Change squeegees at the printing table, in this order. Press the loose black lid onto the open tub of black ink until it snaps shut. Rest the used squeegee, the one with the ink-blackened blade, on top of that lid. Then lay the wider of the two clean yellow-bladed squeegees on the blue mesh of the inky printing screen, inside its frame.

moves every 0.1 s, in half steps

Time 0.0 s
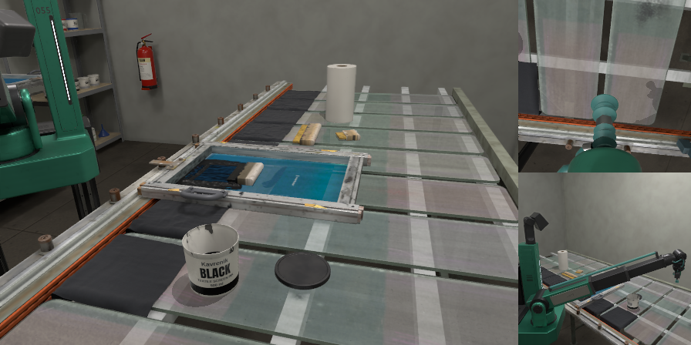C523 R444529323521598498505497400040e421490344

hold
R505504506497498500500
R511510514494494499500
R524520530488490497500
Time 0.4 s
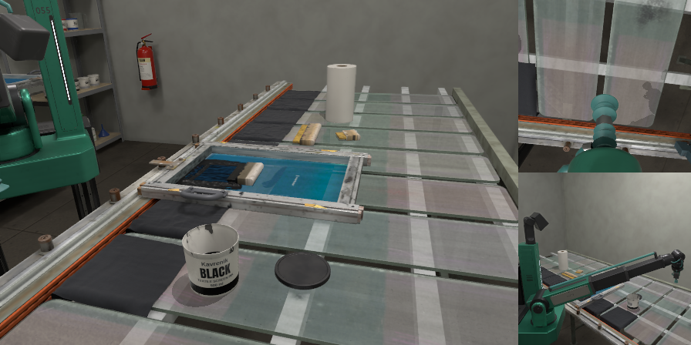C523 R445530324521598496507495400040e422491346

R535528541482486494500
R543536550475482492500
R545538553471482490500
R545538553471482490500
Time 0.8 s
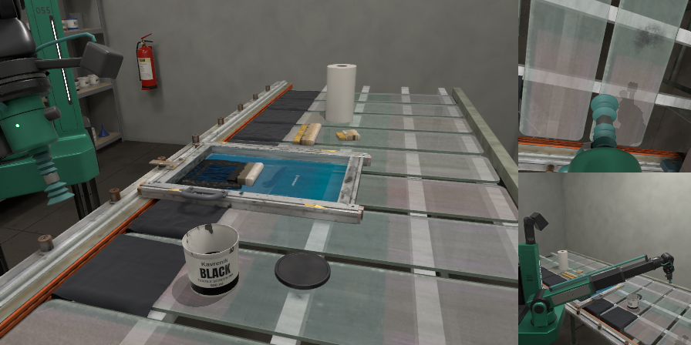C523 R454538335529594481519475405040e426499361

R546536555470482488500
R545536553470482488500
R544538552468482489500
R546538555468480489500
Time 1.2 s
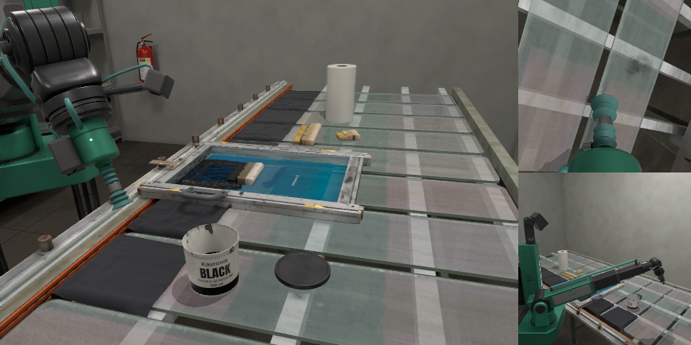C523 R464546347539585465528453416040e429510379

R545536553470482491500
R545538553471482490500
R546538555471480490500
R549542558471480492500
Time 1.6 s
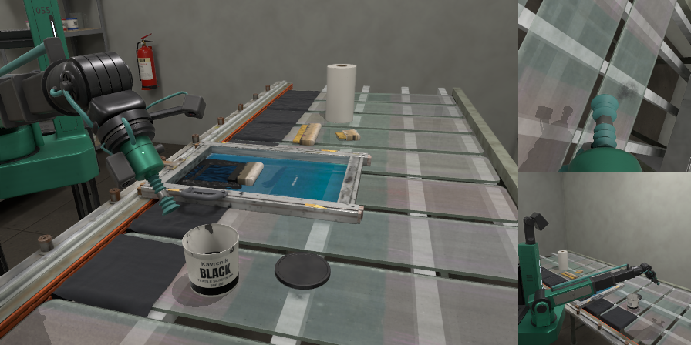C523 R474554358550573455535435433040e432522395

R554546564472478497500
R559548571484476505500
R558548569495476517500
R557546565504476525500
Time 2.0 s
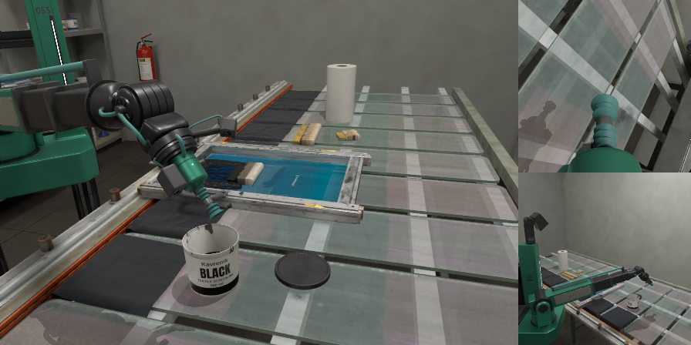C523 R484563371554571455547430446040e439532408

R553542560508476527500
R548540557510478528500
R544538555511478530500
R545540553512478528500
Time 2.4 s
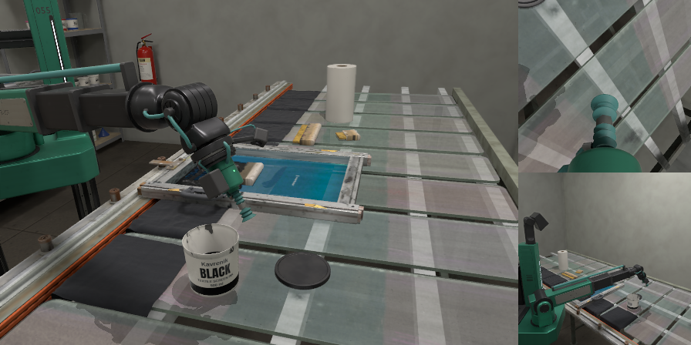C523 R496573384543585470570448452040e453534413

R547540552512478528500
R544542552512478528500
R544544552510476528500
R540548547511478527500
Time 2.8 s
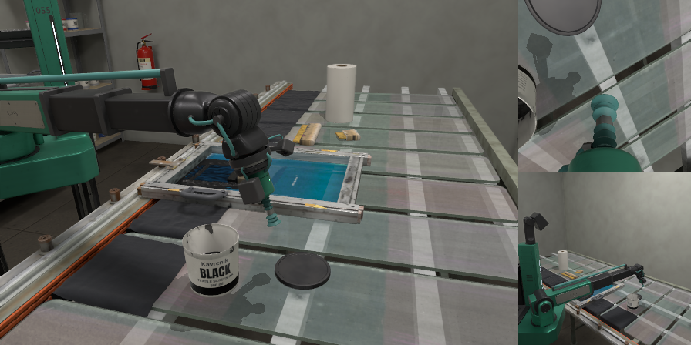C523 R506582395529594483586467462040e469538416

R539550546511478527500
R536554543511476527500
R535558541511476527500
R530562535510478525500
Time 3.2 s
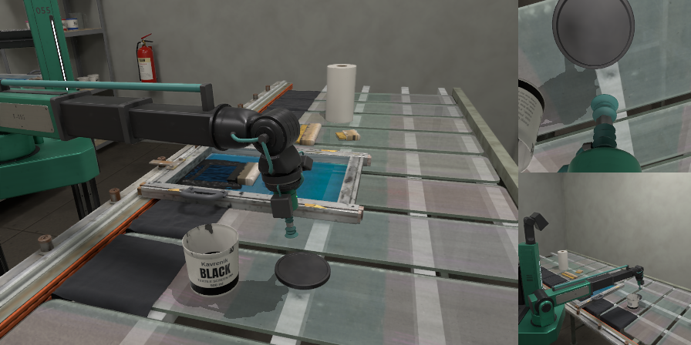C523 R513594404511599494596488475040e484546418

R527562530509478521500
R519554523508482517500
R511540514506486511500
R505524506503492508500
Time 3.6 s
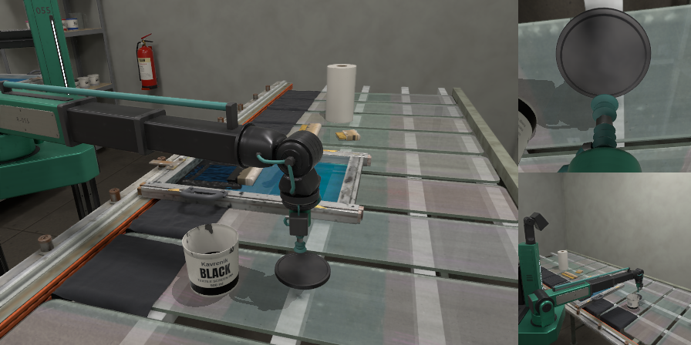C523 R517604408501600500599499487040e494555419

hold
hold
hold
hold
R500502500
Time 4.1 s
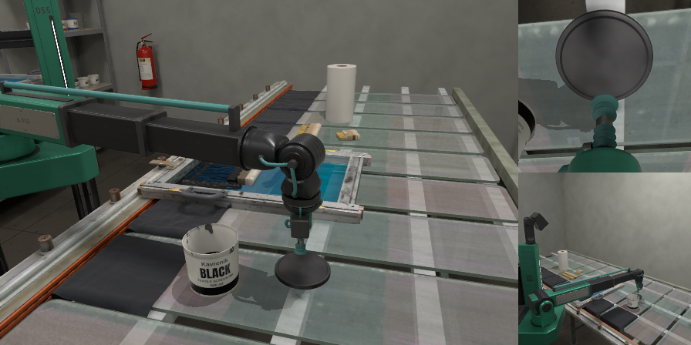C523 R517605408500600500599500487040e495556419

R501510507
R504520515
R505532519
R508538519
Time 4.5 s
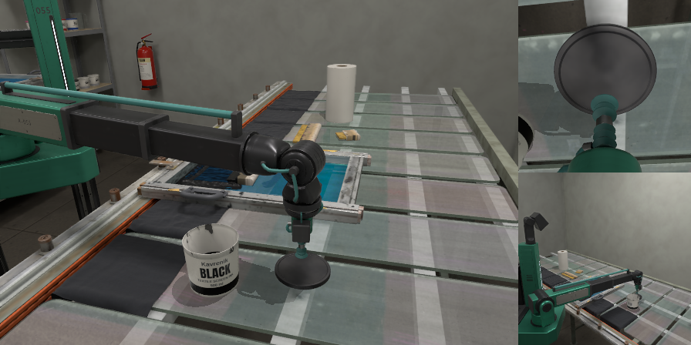C523 R518610411500600500599500487040e495559422

R504534515
R502526509500500500460
R500522503
R500522500
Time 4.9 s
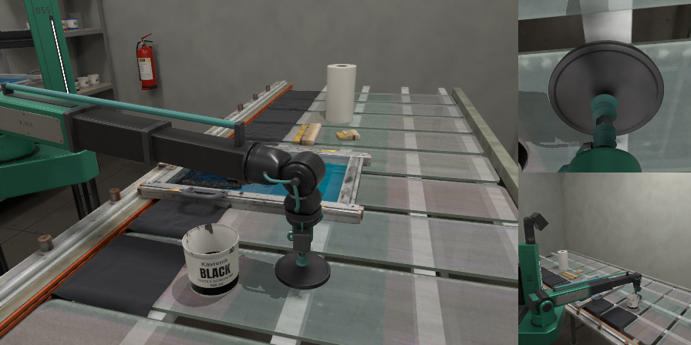C523 R518615413500600500599500487040e496565424

R502522499
R500520500
R499512498
hold
hold
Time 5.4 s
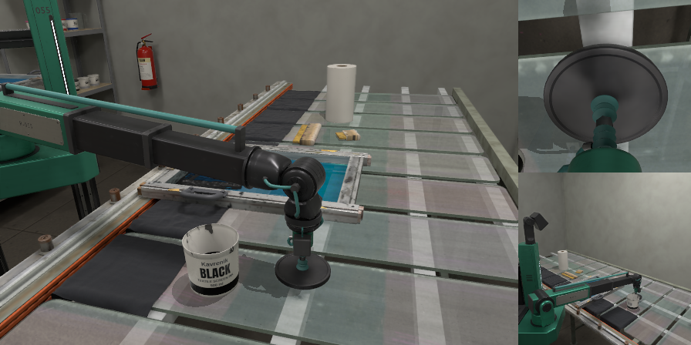C523 R519617413500600500599500487000e496567423

R500498500
R500484500
R500456500
R497432500
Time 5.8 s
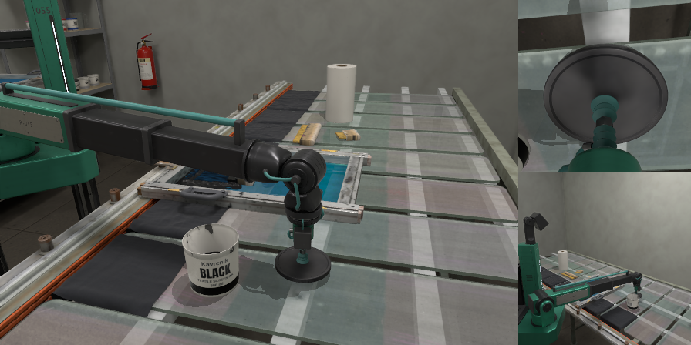C523 R518612413500600500599500487000e496564423

R497416500
R493408498
R476408496
R459416494
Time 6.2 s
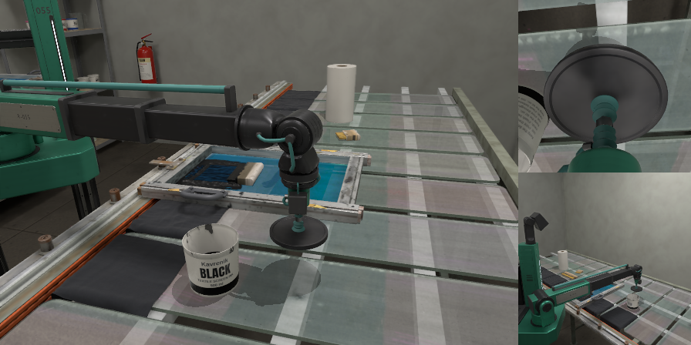C523 R515593412500600500599500487000e494548423

R445442492
R440466492
R449486494
R465494495
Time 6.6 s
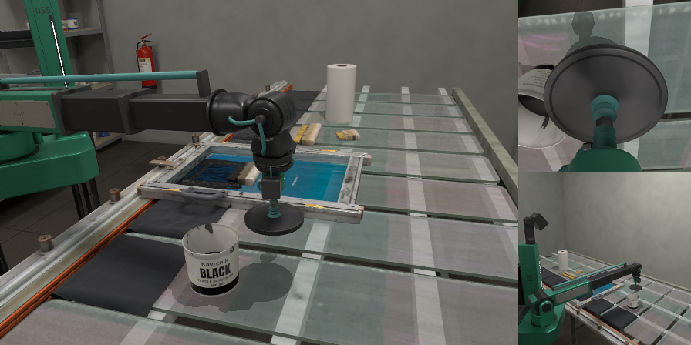C523 R504586411500600500599500487000e483540422

R483498495
hold
hold
hold
R489500499
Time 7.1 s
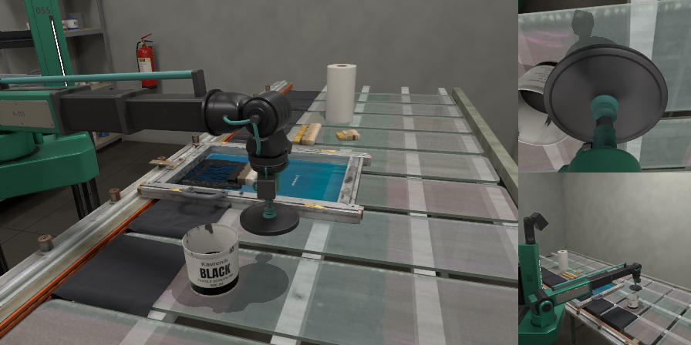C523 R503586411500600500599500487000e481540422

R471502495
R445502492
R428502491
R413502487
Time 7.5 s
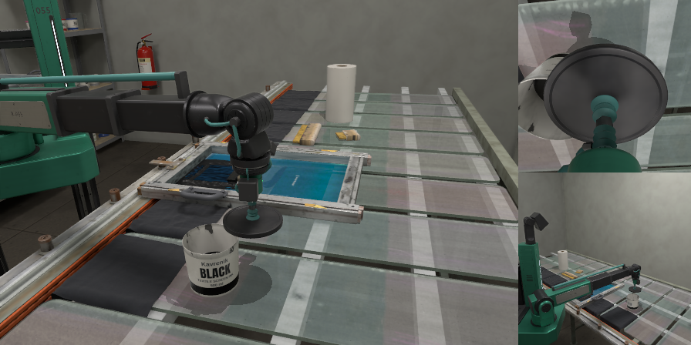C523 R493587409500600500599500487000e471540421

R408504484
R420512487
R444520491
R473524496
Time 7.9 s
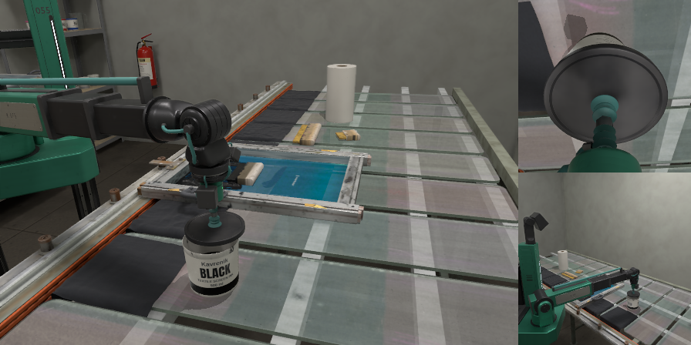C523 R477589407500600500599500487000e456542420

R490524497
R499522498
R500518500
hold
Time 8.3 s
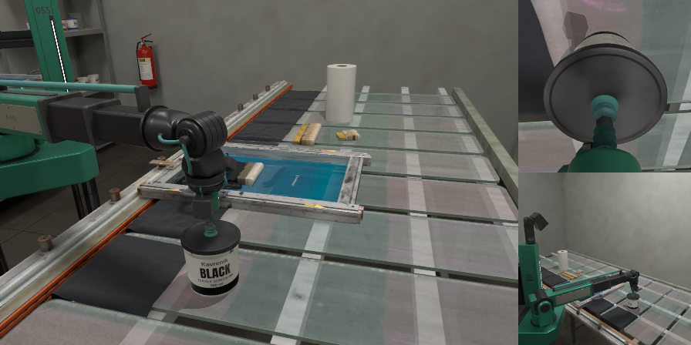C523 R476593407500600500599500487000e455546420

hold
hold
hold
R500502500
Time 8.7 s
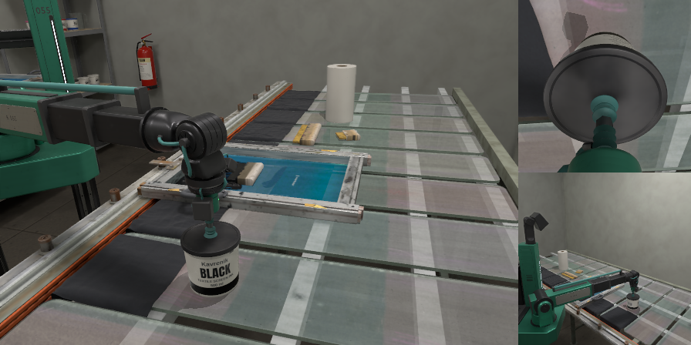C523 R475594407500600500599500487000e454547420

R500506500
R500510500
R500514500
R502520499
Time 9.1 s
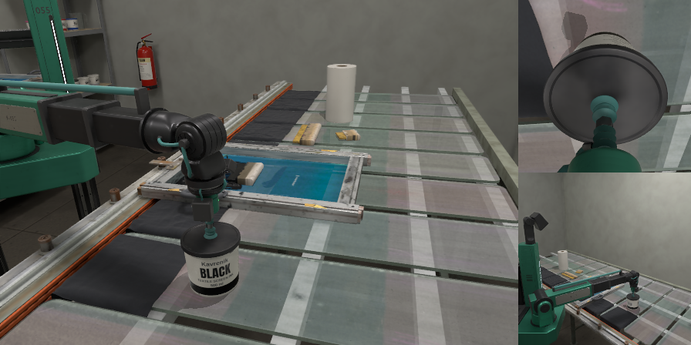C523 R475594407500600500599500487000e454547420

R500522500
R500526500
R500528500
R500528500
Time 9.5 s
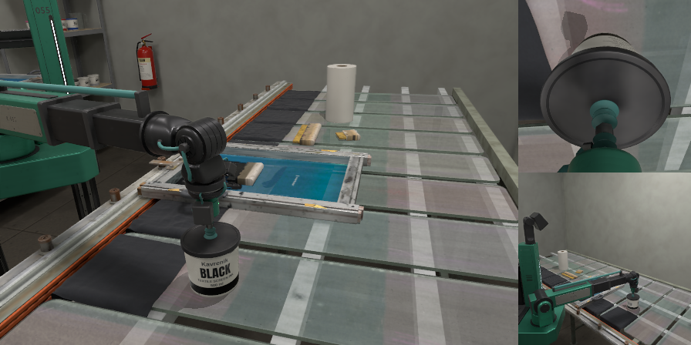C523 R475596406501600500599499487000e454549420

R500530500
R500534500
R500538500
R500542500
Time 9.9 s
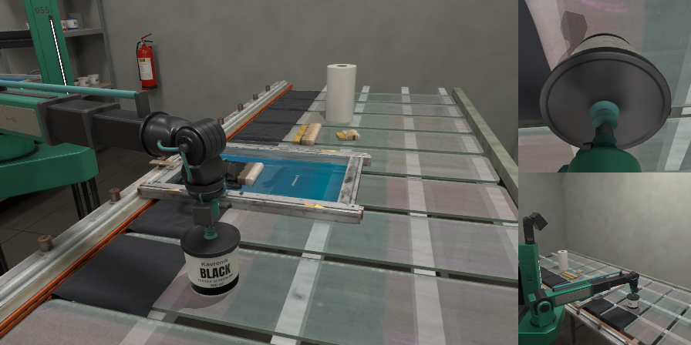C523 R475596406501600500599499487000e455549420

R503504498500500500500
R502504499
hold
hold
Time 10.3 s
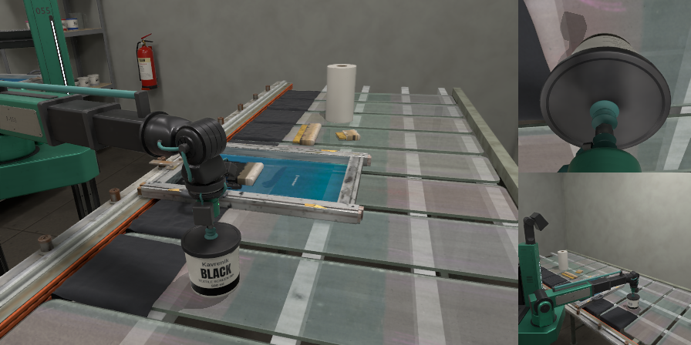C523 R476596406501600500599499487000e454548420

hold
hold
R498500504500500503500
R498496504
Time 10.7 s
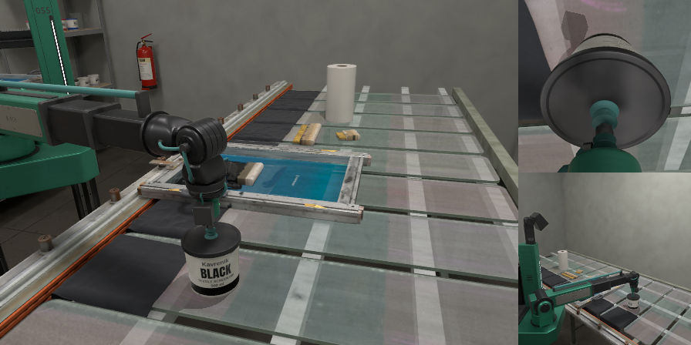C523 R476596406500600500599500487000e454548420

R498494501
hold
hold
R500498500
R500498500500500500530
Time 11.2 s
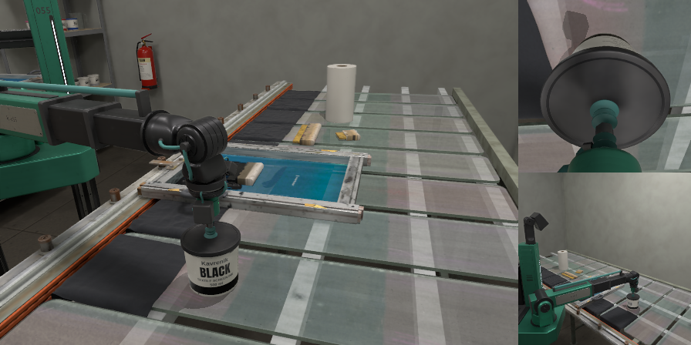C523 R475595406500600500599500487000e455548420

hold
hold
hold
hold
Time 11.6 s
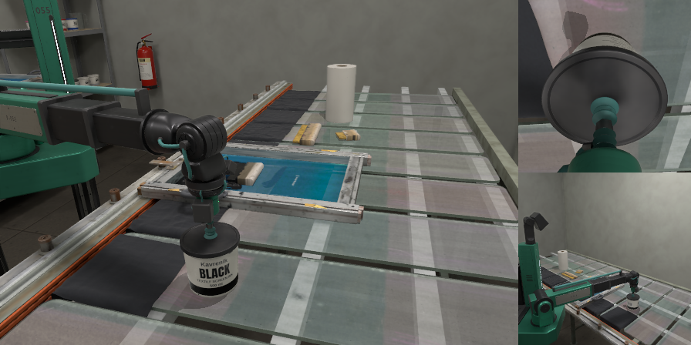C523 R475595406500600500599500487040e455547420

hold
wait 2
R502490506498498497500
R501474514497494492500
R503458536493488488500
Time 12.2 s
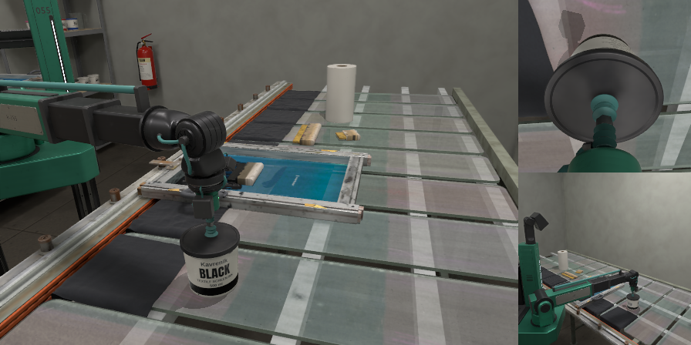C523 R476592408502600499599498489040e453545422

R505450555488486482500
R507456573486484476500
R506468585486482473500
R508482591485482471500
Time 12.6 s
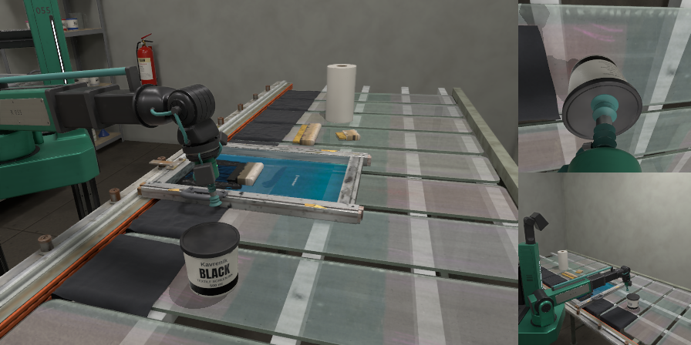C523 R477584422518598490598482502040e446539438

R508490591483482470500
R508498591485482468500
R509502588486484470500
R510504589488484469500
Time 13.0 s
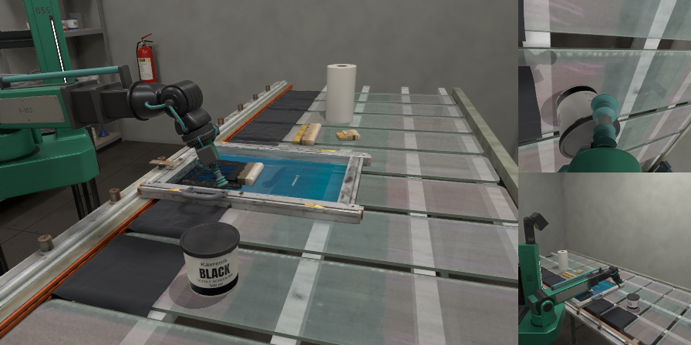C523 R479583441541590483591462517040e436542458

R510504592489482470500
R509504595489482470500
R510504599492482471500
R510504605495480481500
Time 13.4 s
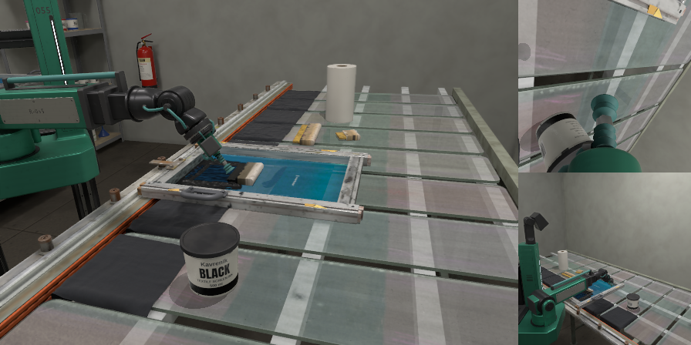C523 R481583461561577483578446531040e428547476

R510504605498480494500
R511504607500480510500
R510504605503480523500
R510504597504480530500
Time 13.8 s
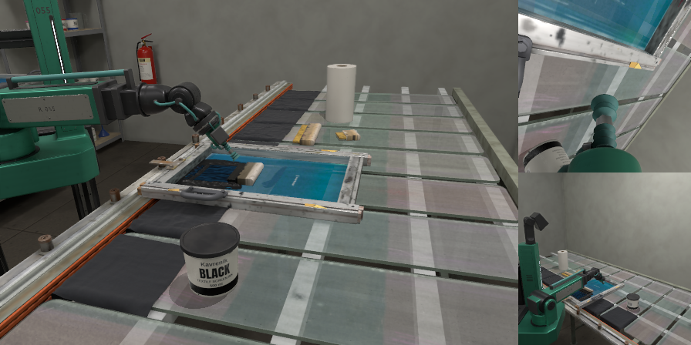C523 R483584480561579490574447541040e430547490

R510504592503482533500
R508506591503482533500
R510508589502482534500
R509514588501482533500
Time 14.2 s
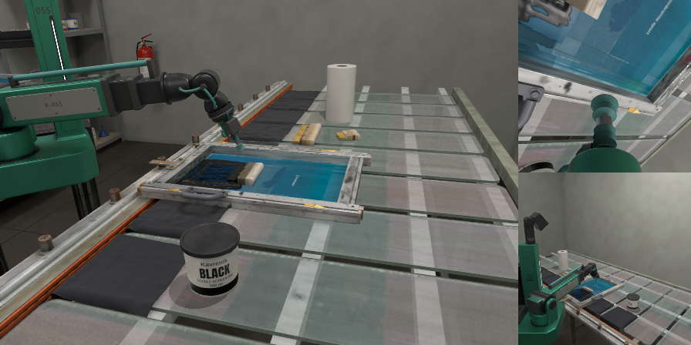C523 R486585502539592499579467552040e442543503

R509520588499484534500
R508528583498484532500
R509536582498482532500
R506548569498482530500
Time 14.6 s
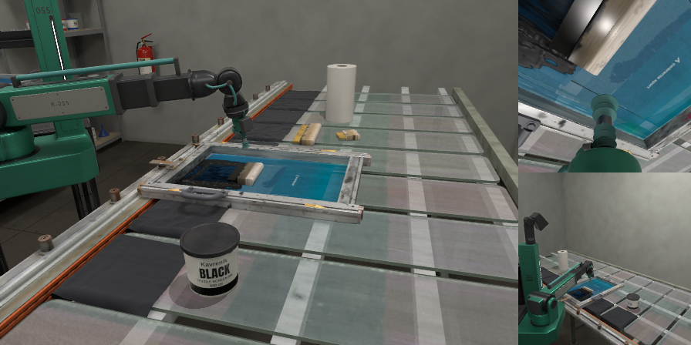C523 R488591521516599501577487562040e455545517

R505556557496484527500
R504550540498488520500
R503538523498492514500
R499520508
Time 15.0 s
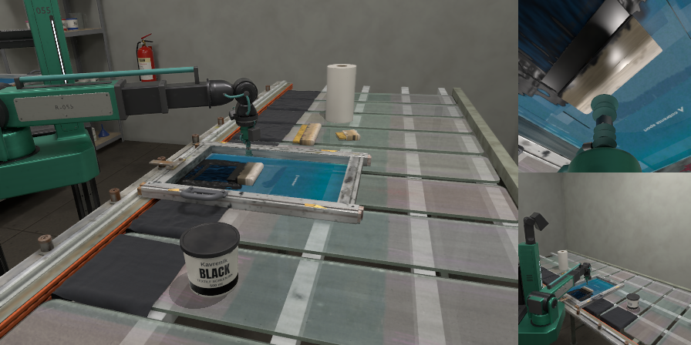C523 R489601530501600500572499569040e463553526

R498506501
hold
hold
R500514500
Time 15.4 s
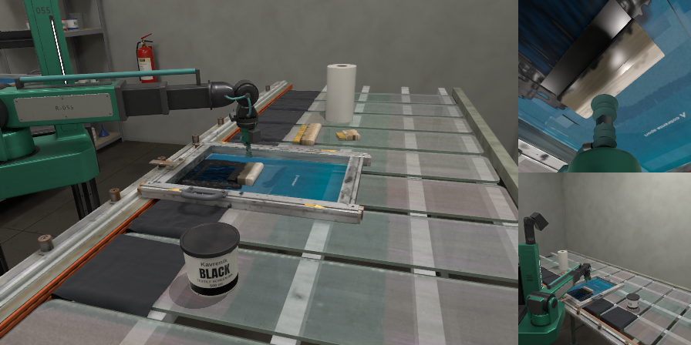C523 R488602530500600500572500569040e464554526

R500528500
R500538500
R501540502500500500460
R501536502
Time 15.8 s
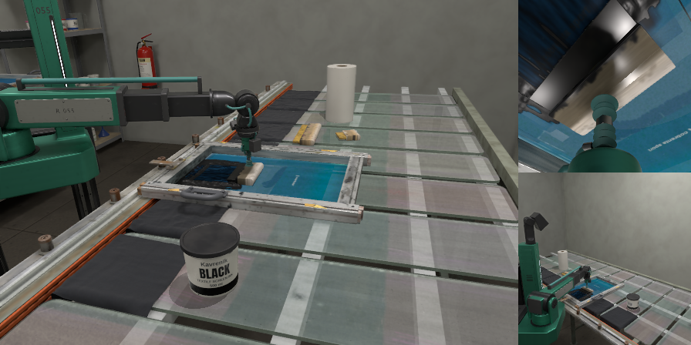C523 R488610530500600500572500569040e464560526

R500528500
R500522500
R500520500
R500514500
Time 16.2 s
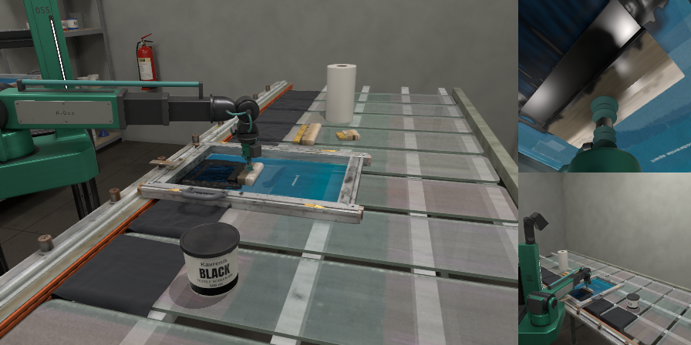C523 R488614530500600500572500569000e464564526

hold
hold
hold
R500496497
R499478493
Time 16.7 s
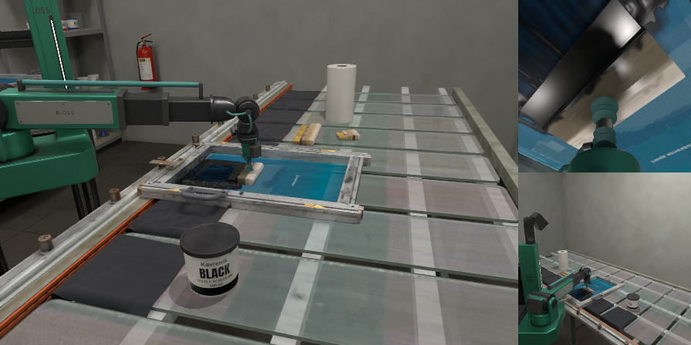C523 R489614530500600500572500569000e464564526

R499446486
R496422475
R495412458
R494414441
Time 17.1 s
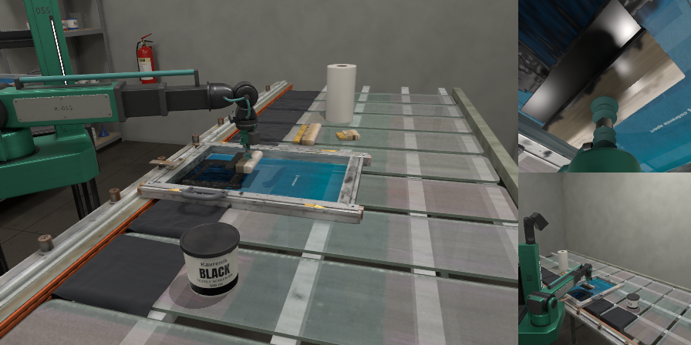C523 R488602526500600500572500569000e463552522

R493422421
R493440411
R493458401
R492472397
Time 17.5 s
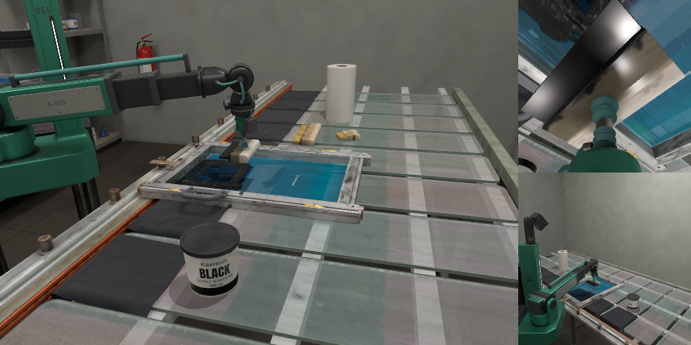C523 R486587506500600500572500569000e461541506

R489482393
R490486391
R491488389
R491486389
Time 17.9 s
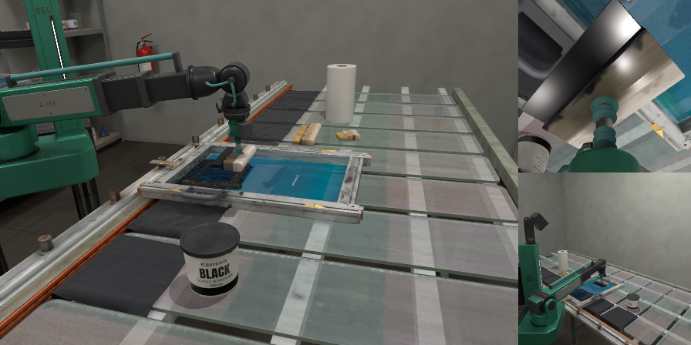C523 R484584486500600500572500569000e459538486

R491486392
R490486391
R490488391
R490488391
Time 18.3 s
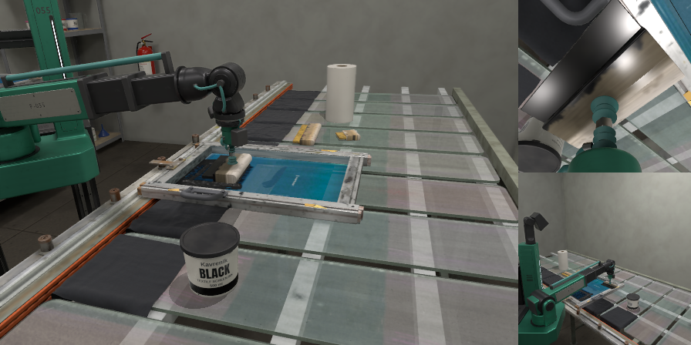C523 R482581461500600500572500569000e458536467

R491488392
R491486389
R491488392
R491490392
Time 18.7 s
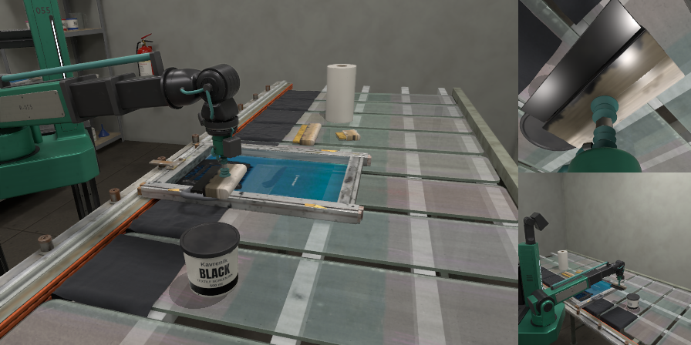C523 R480578437500600500572500569000e457534447

R491494392
R491500392
R491510399
R493518414
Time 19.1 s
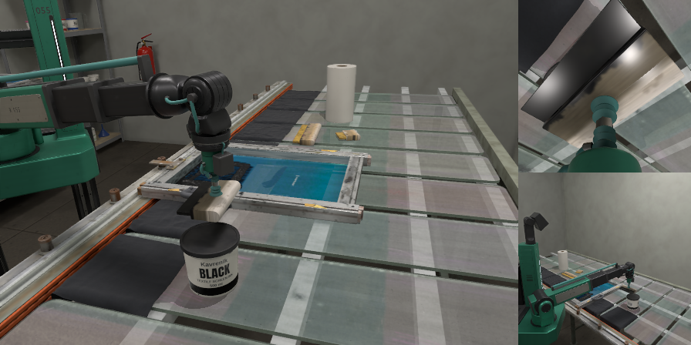C523 R478578418500600500572500569000e456534427

R494522438
R496520463
R498512484
hold
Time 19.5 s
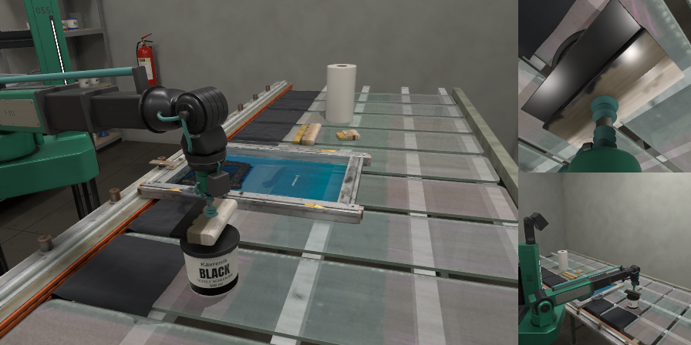C523 R477583406500600500572500569000e456537419

hold
hold
R501508502
R500518500
R500522500
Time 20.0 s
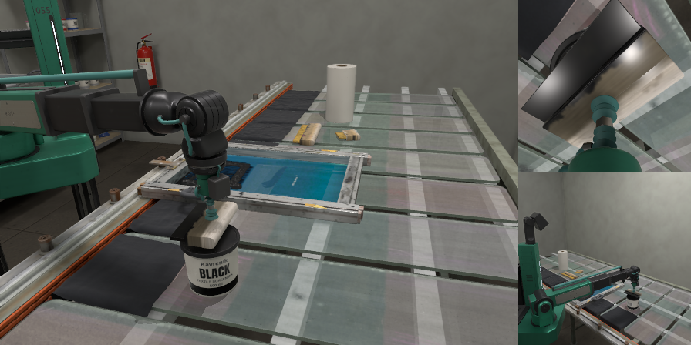C523 R477585406500600500572500569000e456539419

R500520500
R500516500
R500512500
hold
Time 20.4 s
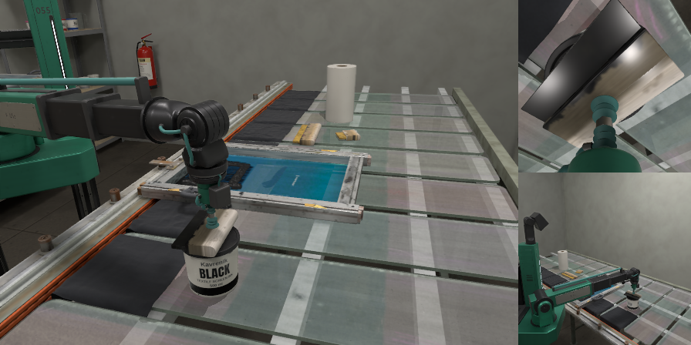C523 R477588406500600500572500569000e456542419

hold
R500502500500500500530
hold
hold
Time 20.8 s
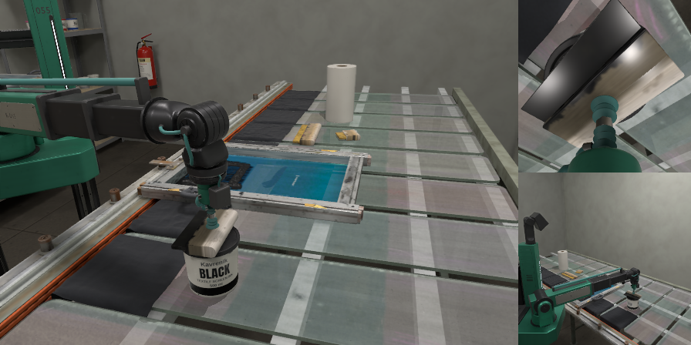C523 R477588406500600500572500569000e456542419

hold
hold
hold
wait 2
R501488504498498497500
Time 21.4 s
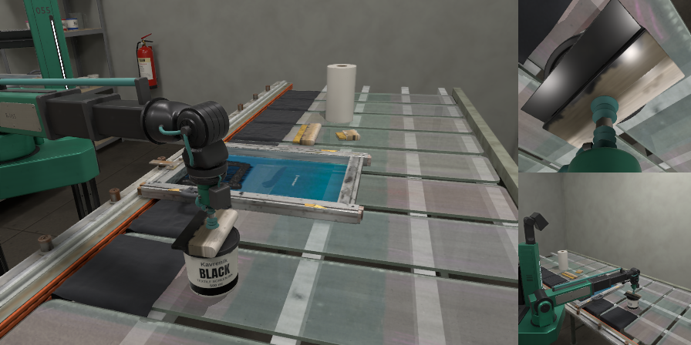C523 R477589406500600500572500569040e456542419

R503472513497496492500
R509456534493492488500
R516448556488490482500
R523458574486488476500
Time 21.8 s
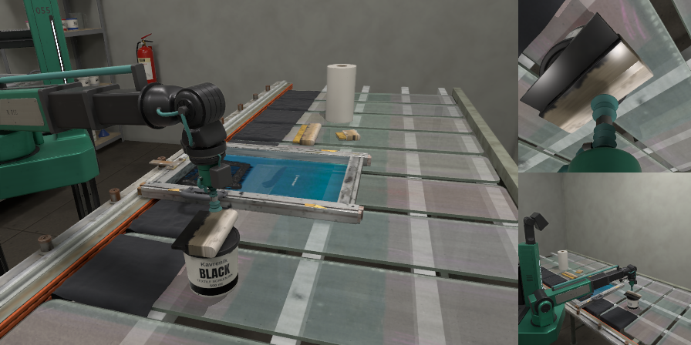C523 R479581412508600495569498573040e453536427

R526468587485488471500
R528484590485488468500
R528492590487488467500
R527500591488486466500
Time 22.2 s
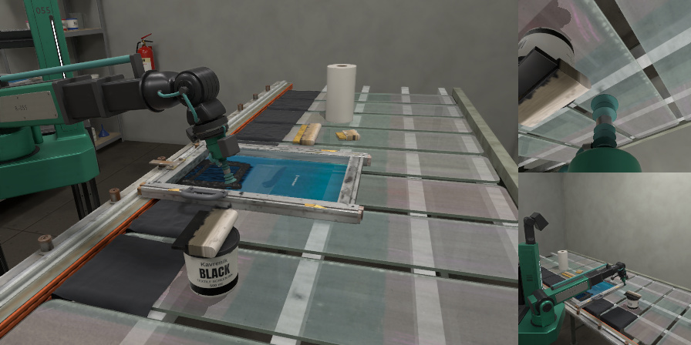C523 R485576431531594486561492579040e447534448

R527502591489486468500
R528504593489488468500
R530504592491488466500
R528506590493486465500
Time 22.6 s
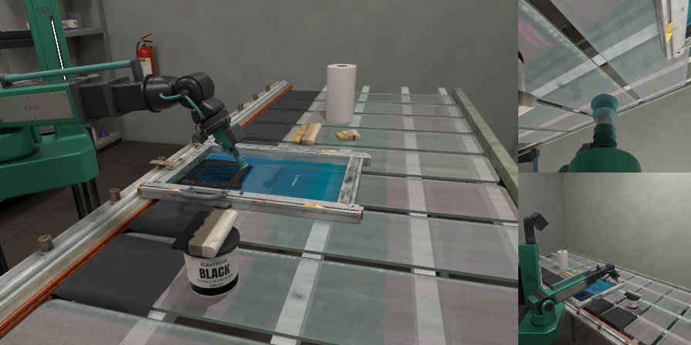C523 R491577450553583482551486585040e441540466

R529504594494486467500
R530504602496486473500
R531504603498486478500
R532506605500484484500
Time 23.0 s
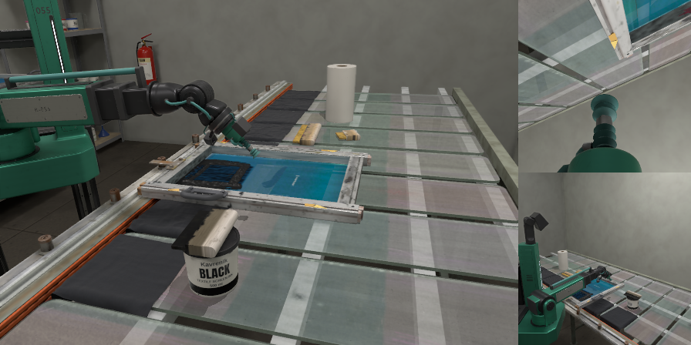C523 R497578471571569486538480590040e439546482

R531506606501484492500
R531506603503484498500
R532504605504484499500
R534504603502484499500
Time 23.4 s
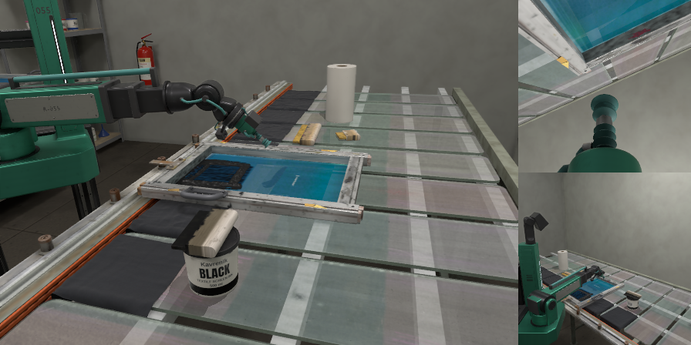C523 R504579493574567495527477593040e443548497

R534504606502484499500
R531506603502484499500
R531506606503484500500
R531506606502486499500
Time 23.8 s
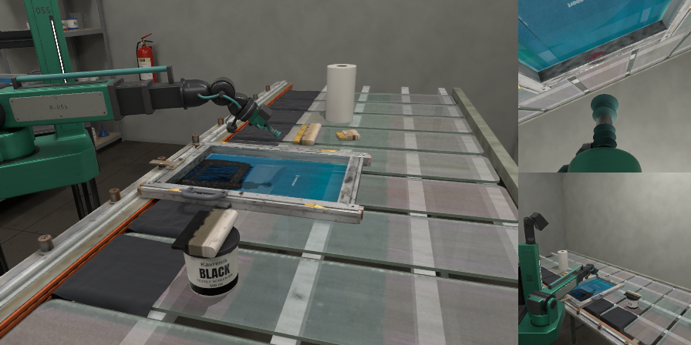C523 R511580515575566504516476596040e450549512

R532504605502486499500
R532504605502484499500
R534504606502484499500
R531506603502486499500
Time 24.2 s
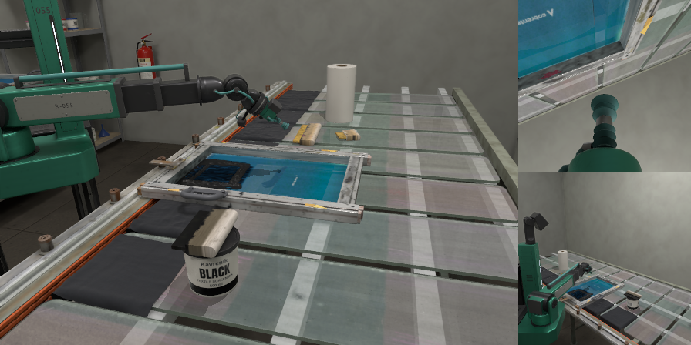C523 R518581537575566512506475597040e458550527

R531506603502486499500
R531504603500486500500
R534504606500486503500
R532504605497486510500
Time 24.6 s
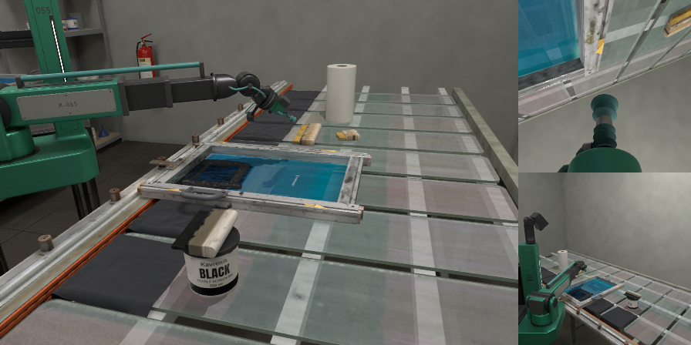C523 R525583559573566519497475597040e466551543

R534504606494486518500
R531504600490486526500
R529504597488486530500
R528504593487488531500
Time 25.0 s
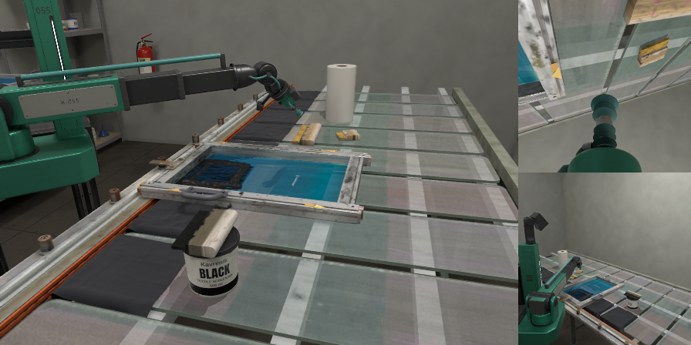C523 R532584581558578521490480598040e480547562

R528504590487488531500
R527506591485488532500
R528510590485488532500
R527516591484488531500
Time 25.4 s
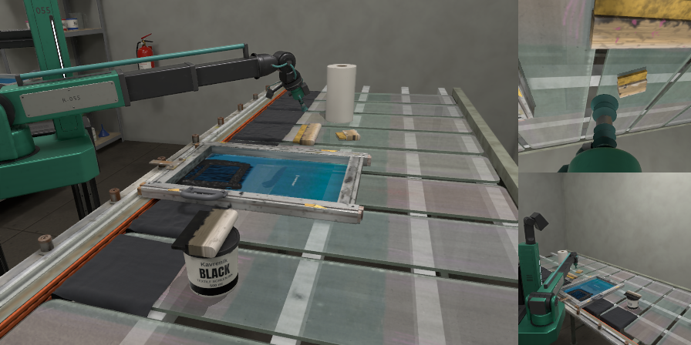C523 R538585600537591516486488598040e497542582

R527522588484488531500
R526530587484488531500
R526540581484488531500
R522552572486488527500
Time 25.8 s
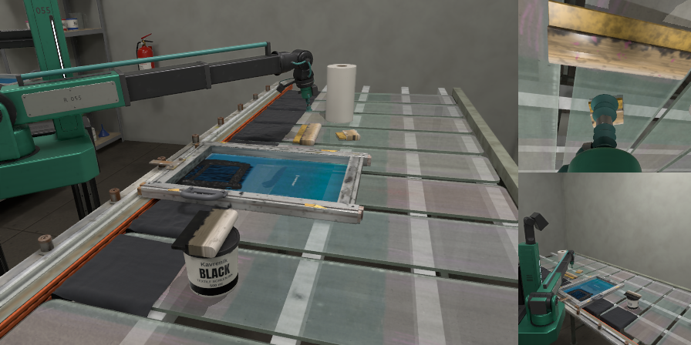C523 R544591618514599507479496598040e514545604

R518558557487490523500
R510550538491492517500
R506536521494494512500
R502518506
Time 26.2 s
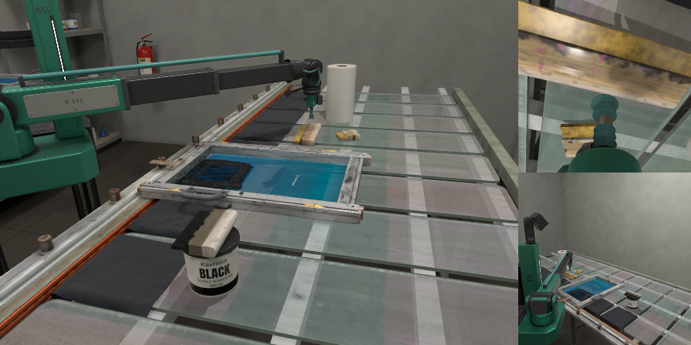C523 R546602627501600501473500596040e524553615

hold
hold
hold
hold
R499514496
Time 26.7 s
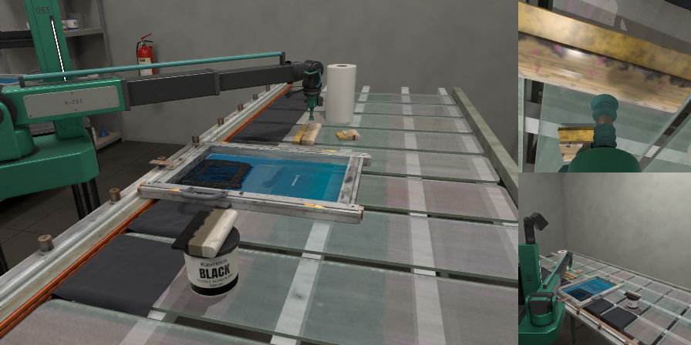C523 R546602628500600500473500596040e524554615

R499530496
R499540496
R499540496500500500460
R499534496
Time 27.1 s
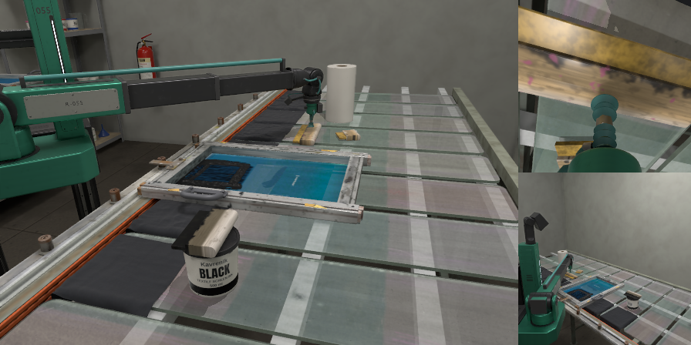C523 R546610627500600500473500596040e524561614

R499528498
R499524498
R500520500
R500512500
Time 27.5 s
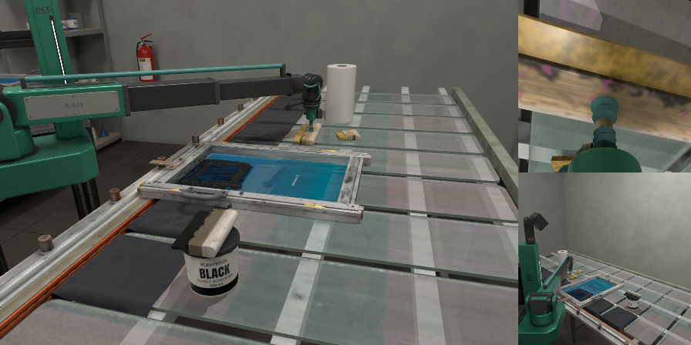C523 R546614626500600500473500596000e524565614

hold
hold
R499496498
R498478494
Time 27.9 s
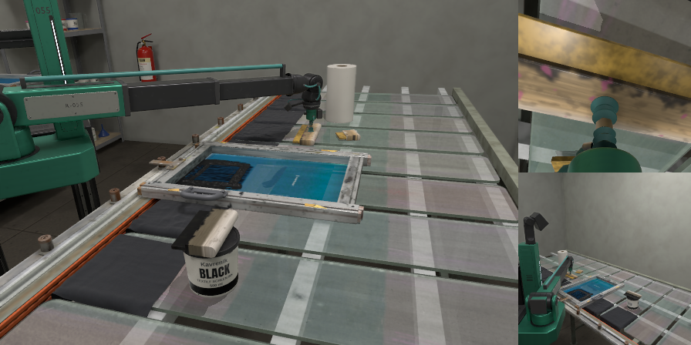C523 R546614626500600500473500596000e524565614

R498446484
R496418473
R492408455
R490414439
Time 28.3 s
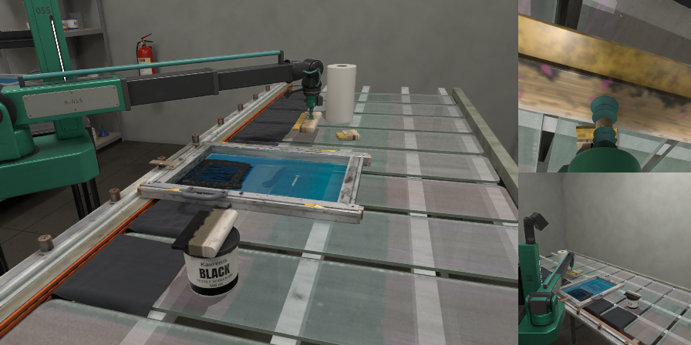C523 R545598619500600500473500596000e523552609

R486430419500502500500
R485448404
R483472396
R484486390
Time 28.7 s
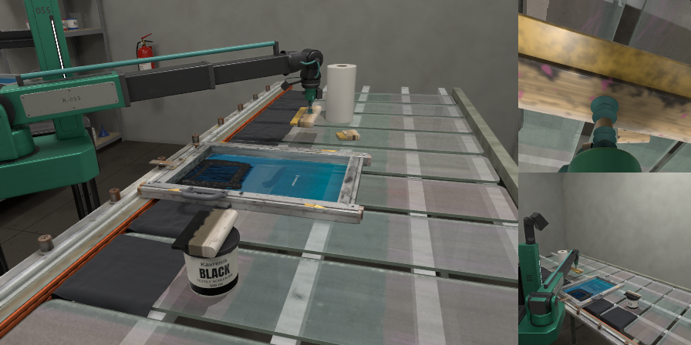C523 R542589599500600501474499596000e519542591

R482496391498502501500
R482500391
R483500388
R483500388
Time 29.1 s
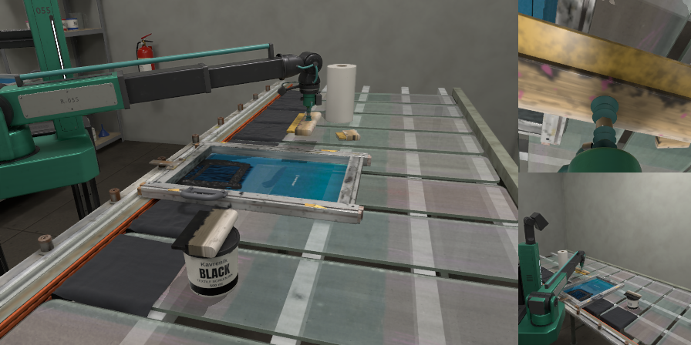C523 R538589579500600500474500597000e515542571

R483500388500502500500
R482502391
R482502391
R481504390
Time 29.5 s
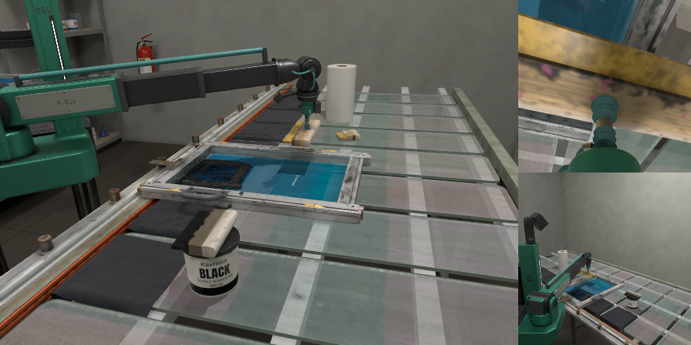C523 R534590553500600500475500597000e510543550

R482508391
R482516391500502500500
R485528397
R485540402
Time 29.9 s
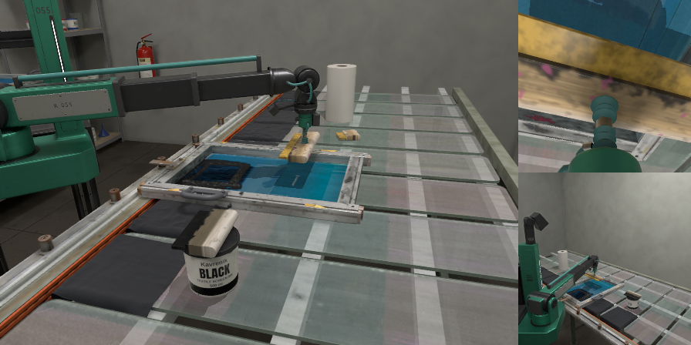C523 R530595530500600500476499597000e506547529

R488554415
R489560435
R494550461499502498500
R495538478
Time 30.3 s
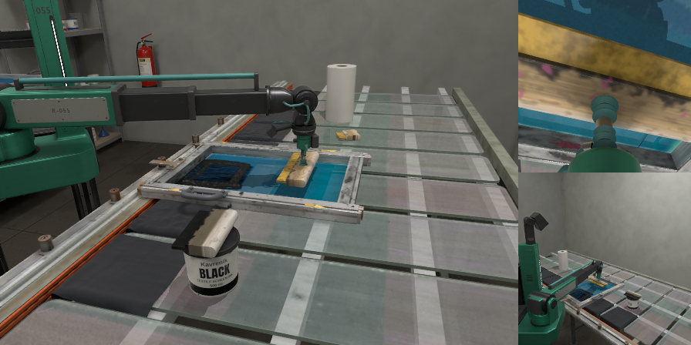C523 R529607518500600500477500597000e504557517

R498518491
hold
hold
hold
R500508500
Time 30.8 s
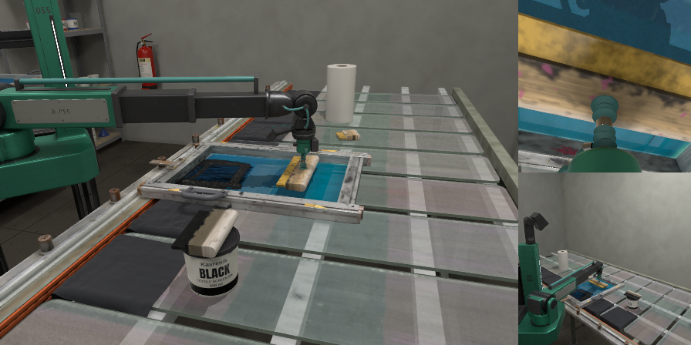C523 R528608518501600500477500597000e503559516

R500518500
R500522500
R500518500
R500514500
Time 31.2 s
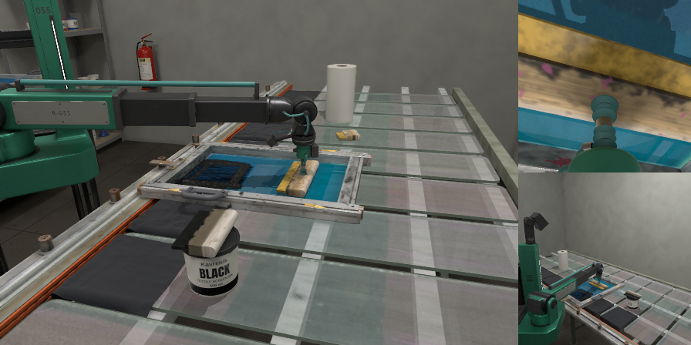C523 R528613518500600500477500597000e503563516

R500510500
R500506500
R498504501
hold
hold
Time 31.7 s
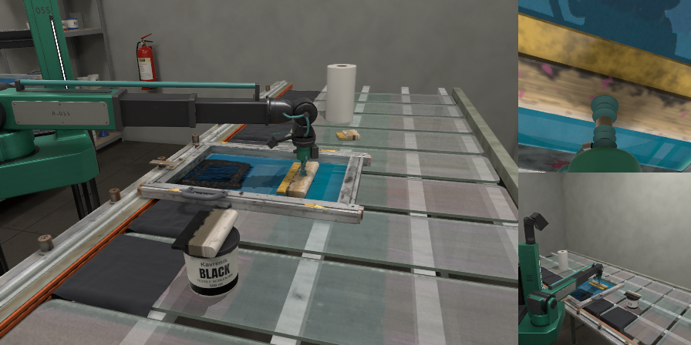C523 R528614518500600500477500597000e503564516

R498506501500500500530
hold
hold
hold
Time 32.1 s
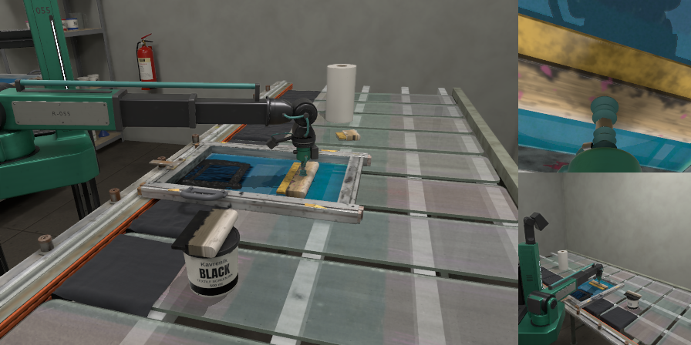C523 R528614518500600500477500597040e503564516

R500502500
hold
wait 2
R500488500500500497500
R500470500501500494500
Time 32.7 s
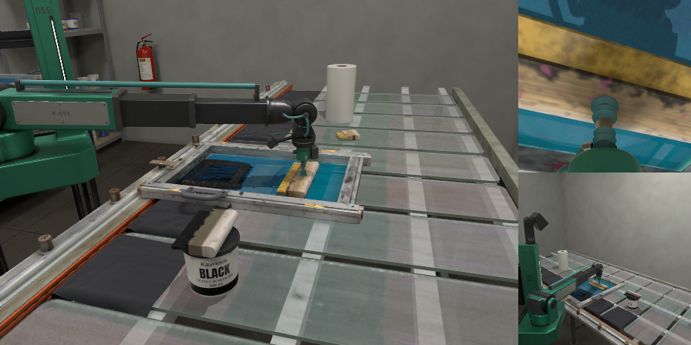C523 R528614518501600500477500597040e503563516

R494442499500500487500
R492420499502500480500
R483416498502500473500
R478418497502500468500
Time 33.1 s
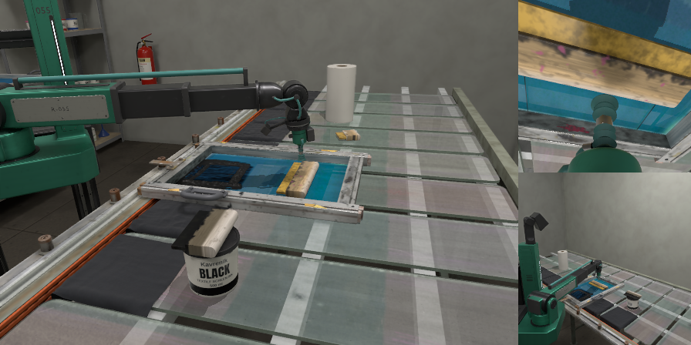C523 R527599518514599501477502597040e495551516

R470428498501500463500
R468438498503500462500
R469448497503500465500
R472456497502500470500
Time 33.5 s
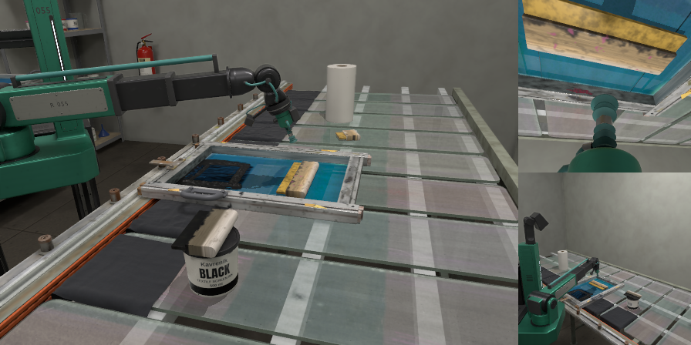C523 R520585517539592502478507597040e477543514

R479468499503500478500
R487478500502500486500
R494490499501500492500
R497498500500500497500
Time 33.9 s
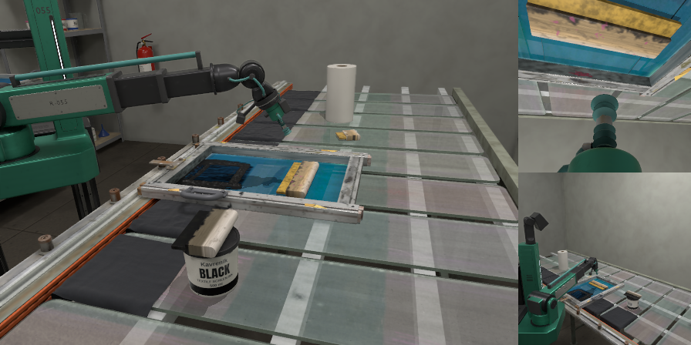C523 R517580517550587503479508597040e468541514

hold
hold
hold
hold
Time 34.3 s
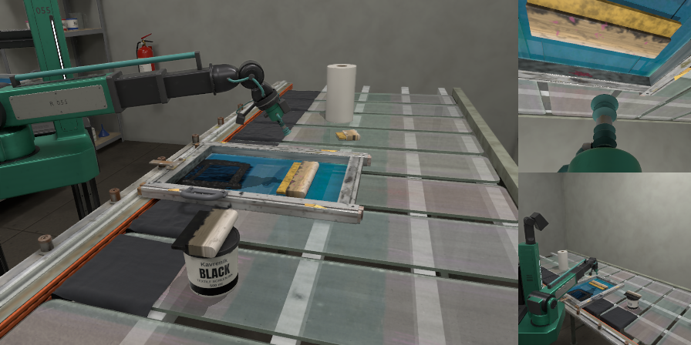C523 R517581517550587503479508597040e468541514

hold
hold
hold
hold
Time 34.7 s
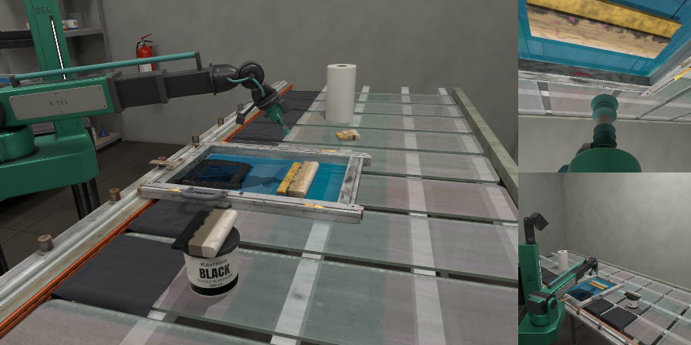C523 R517581517550587503479508597040e468541514

done
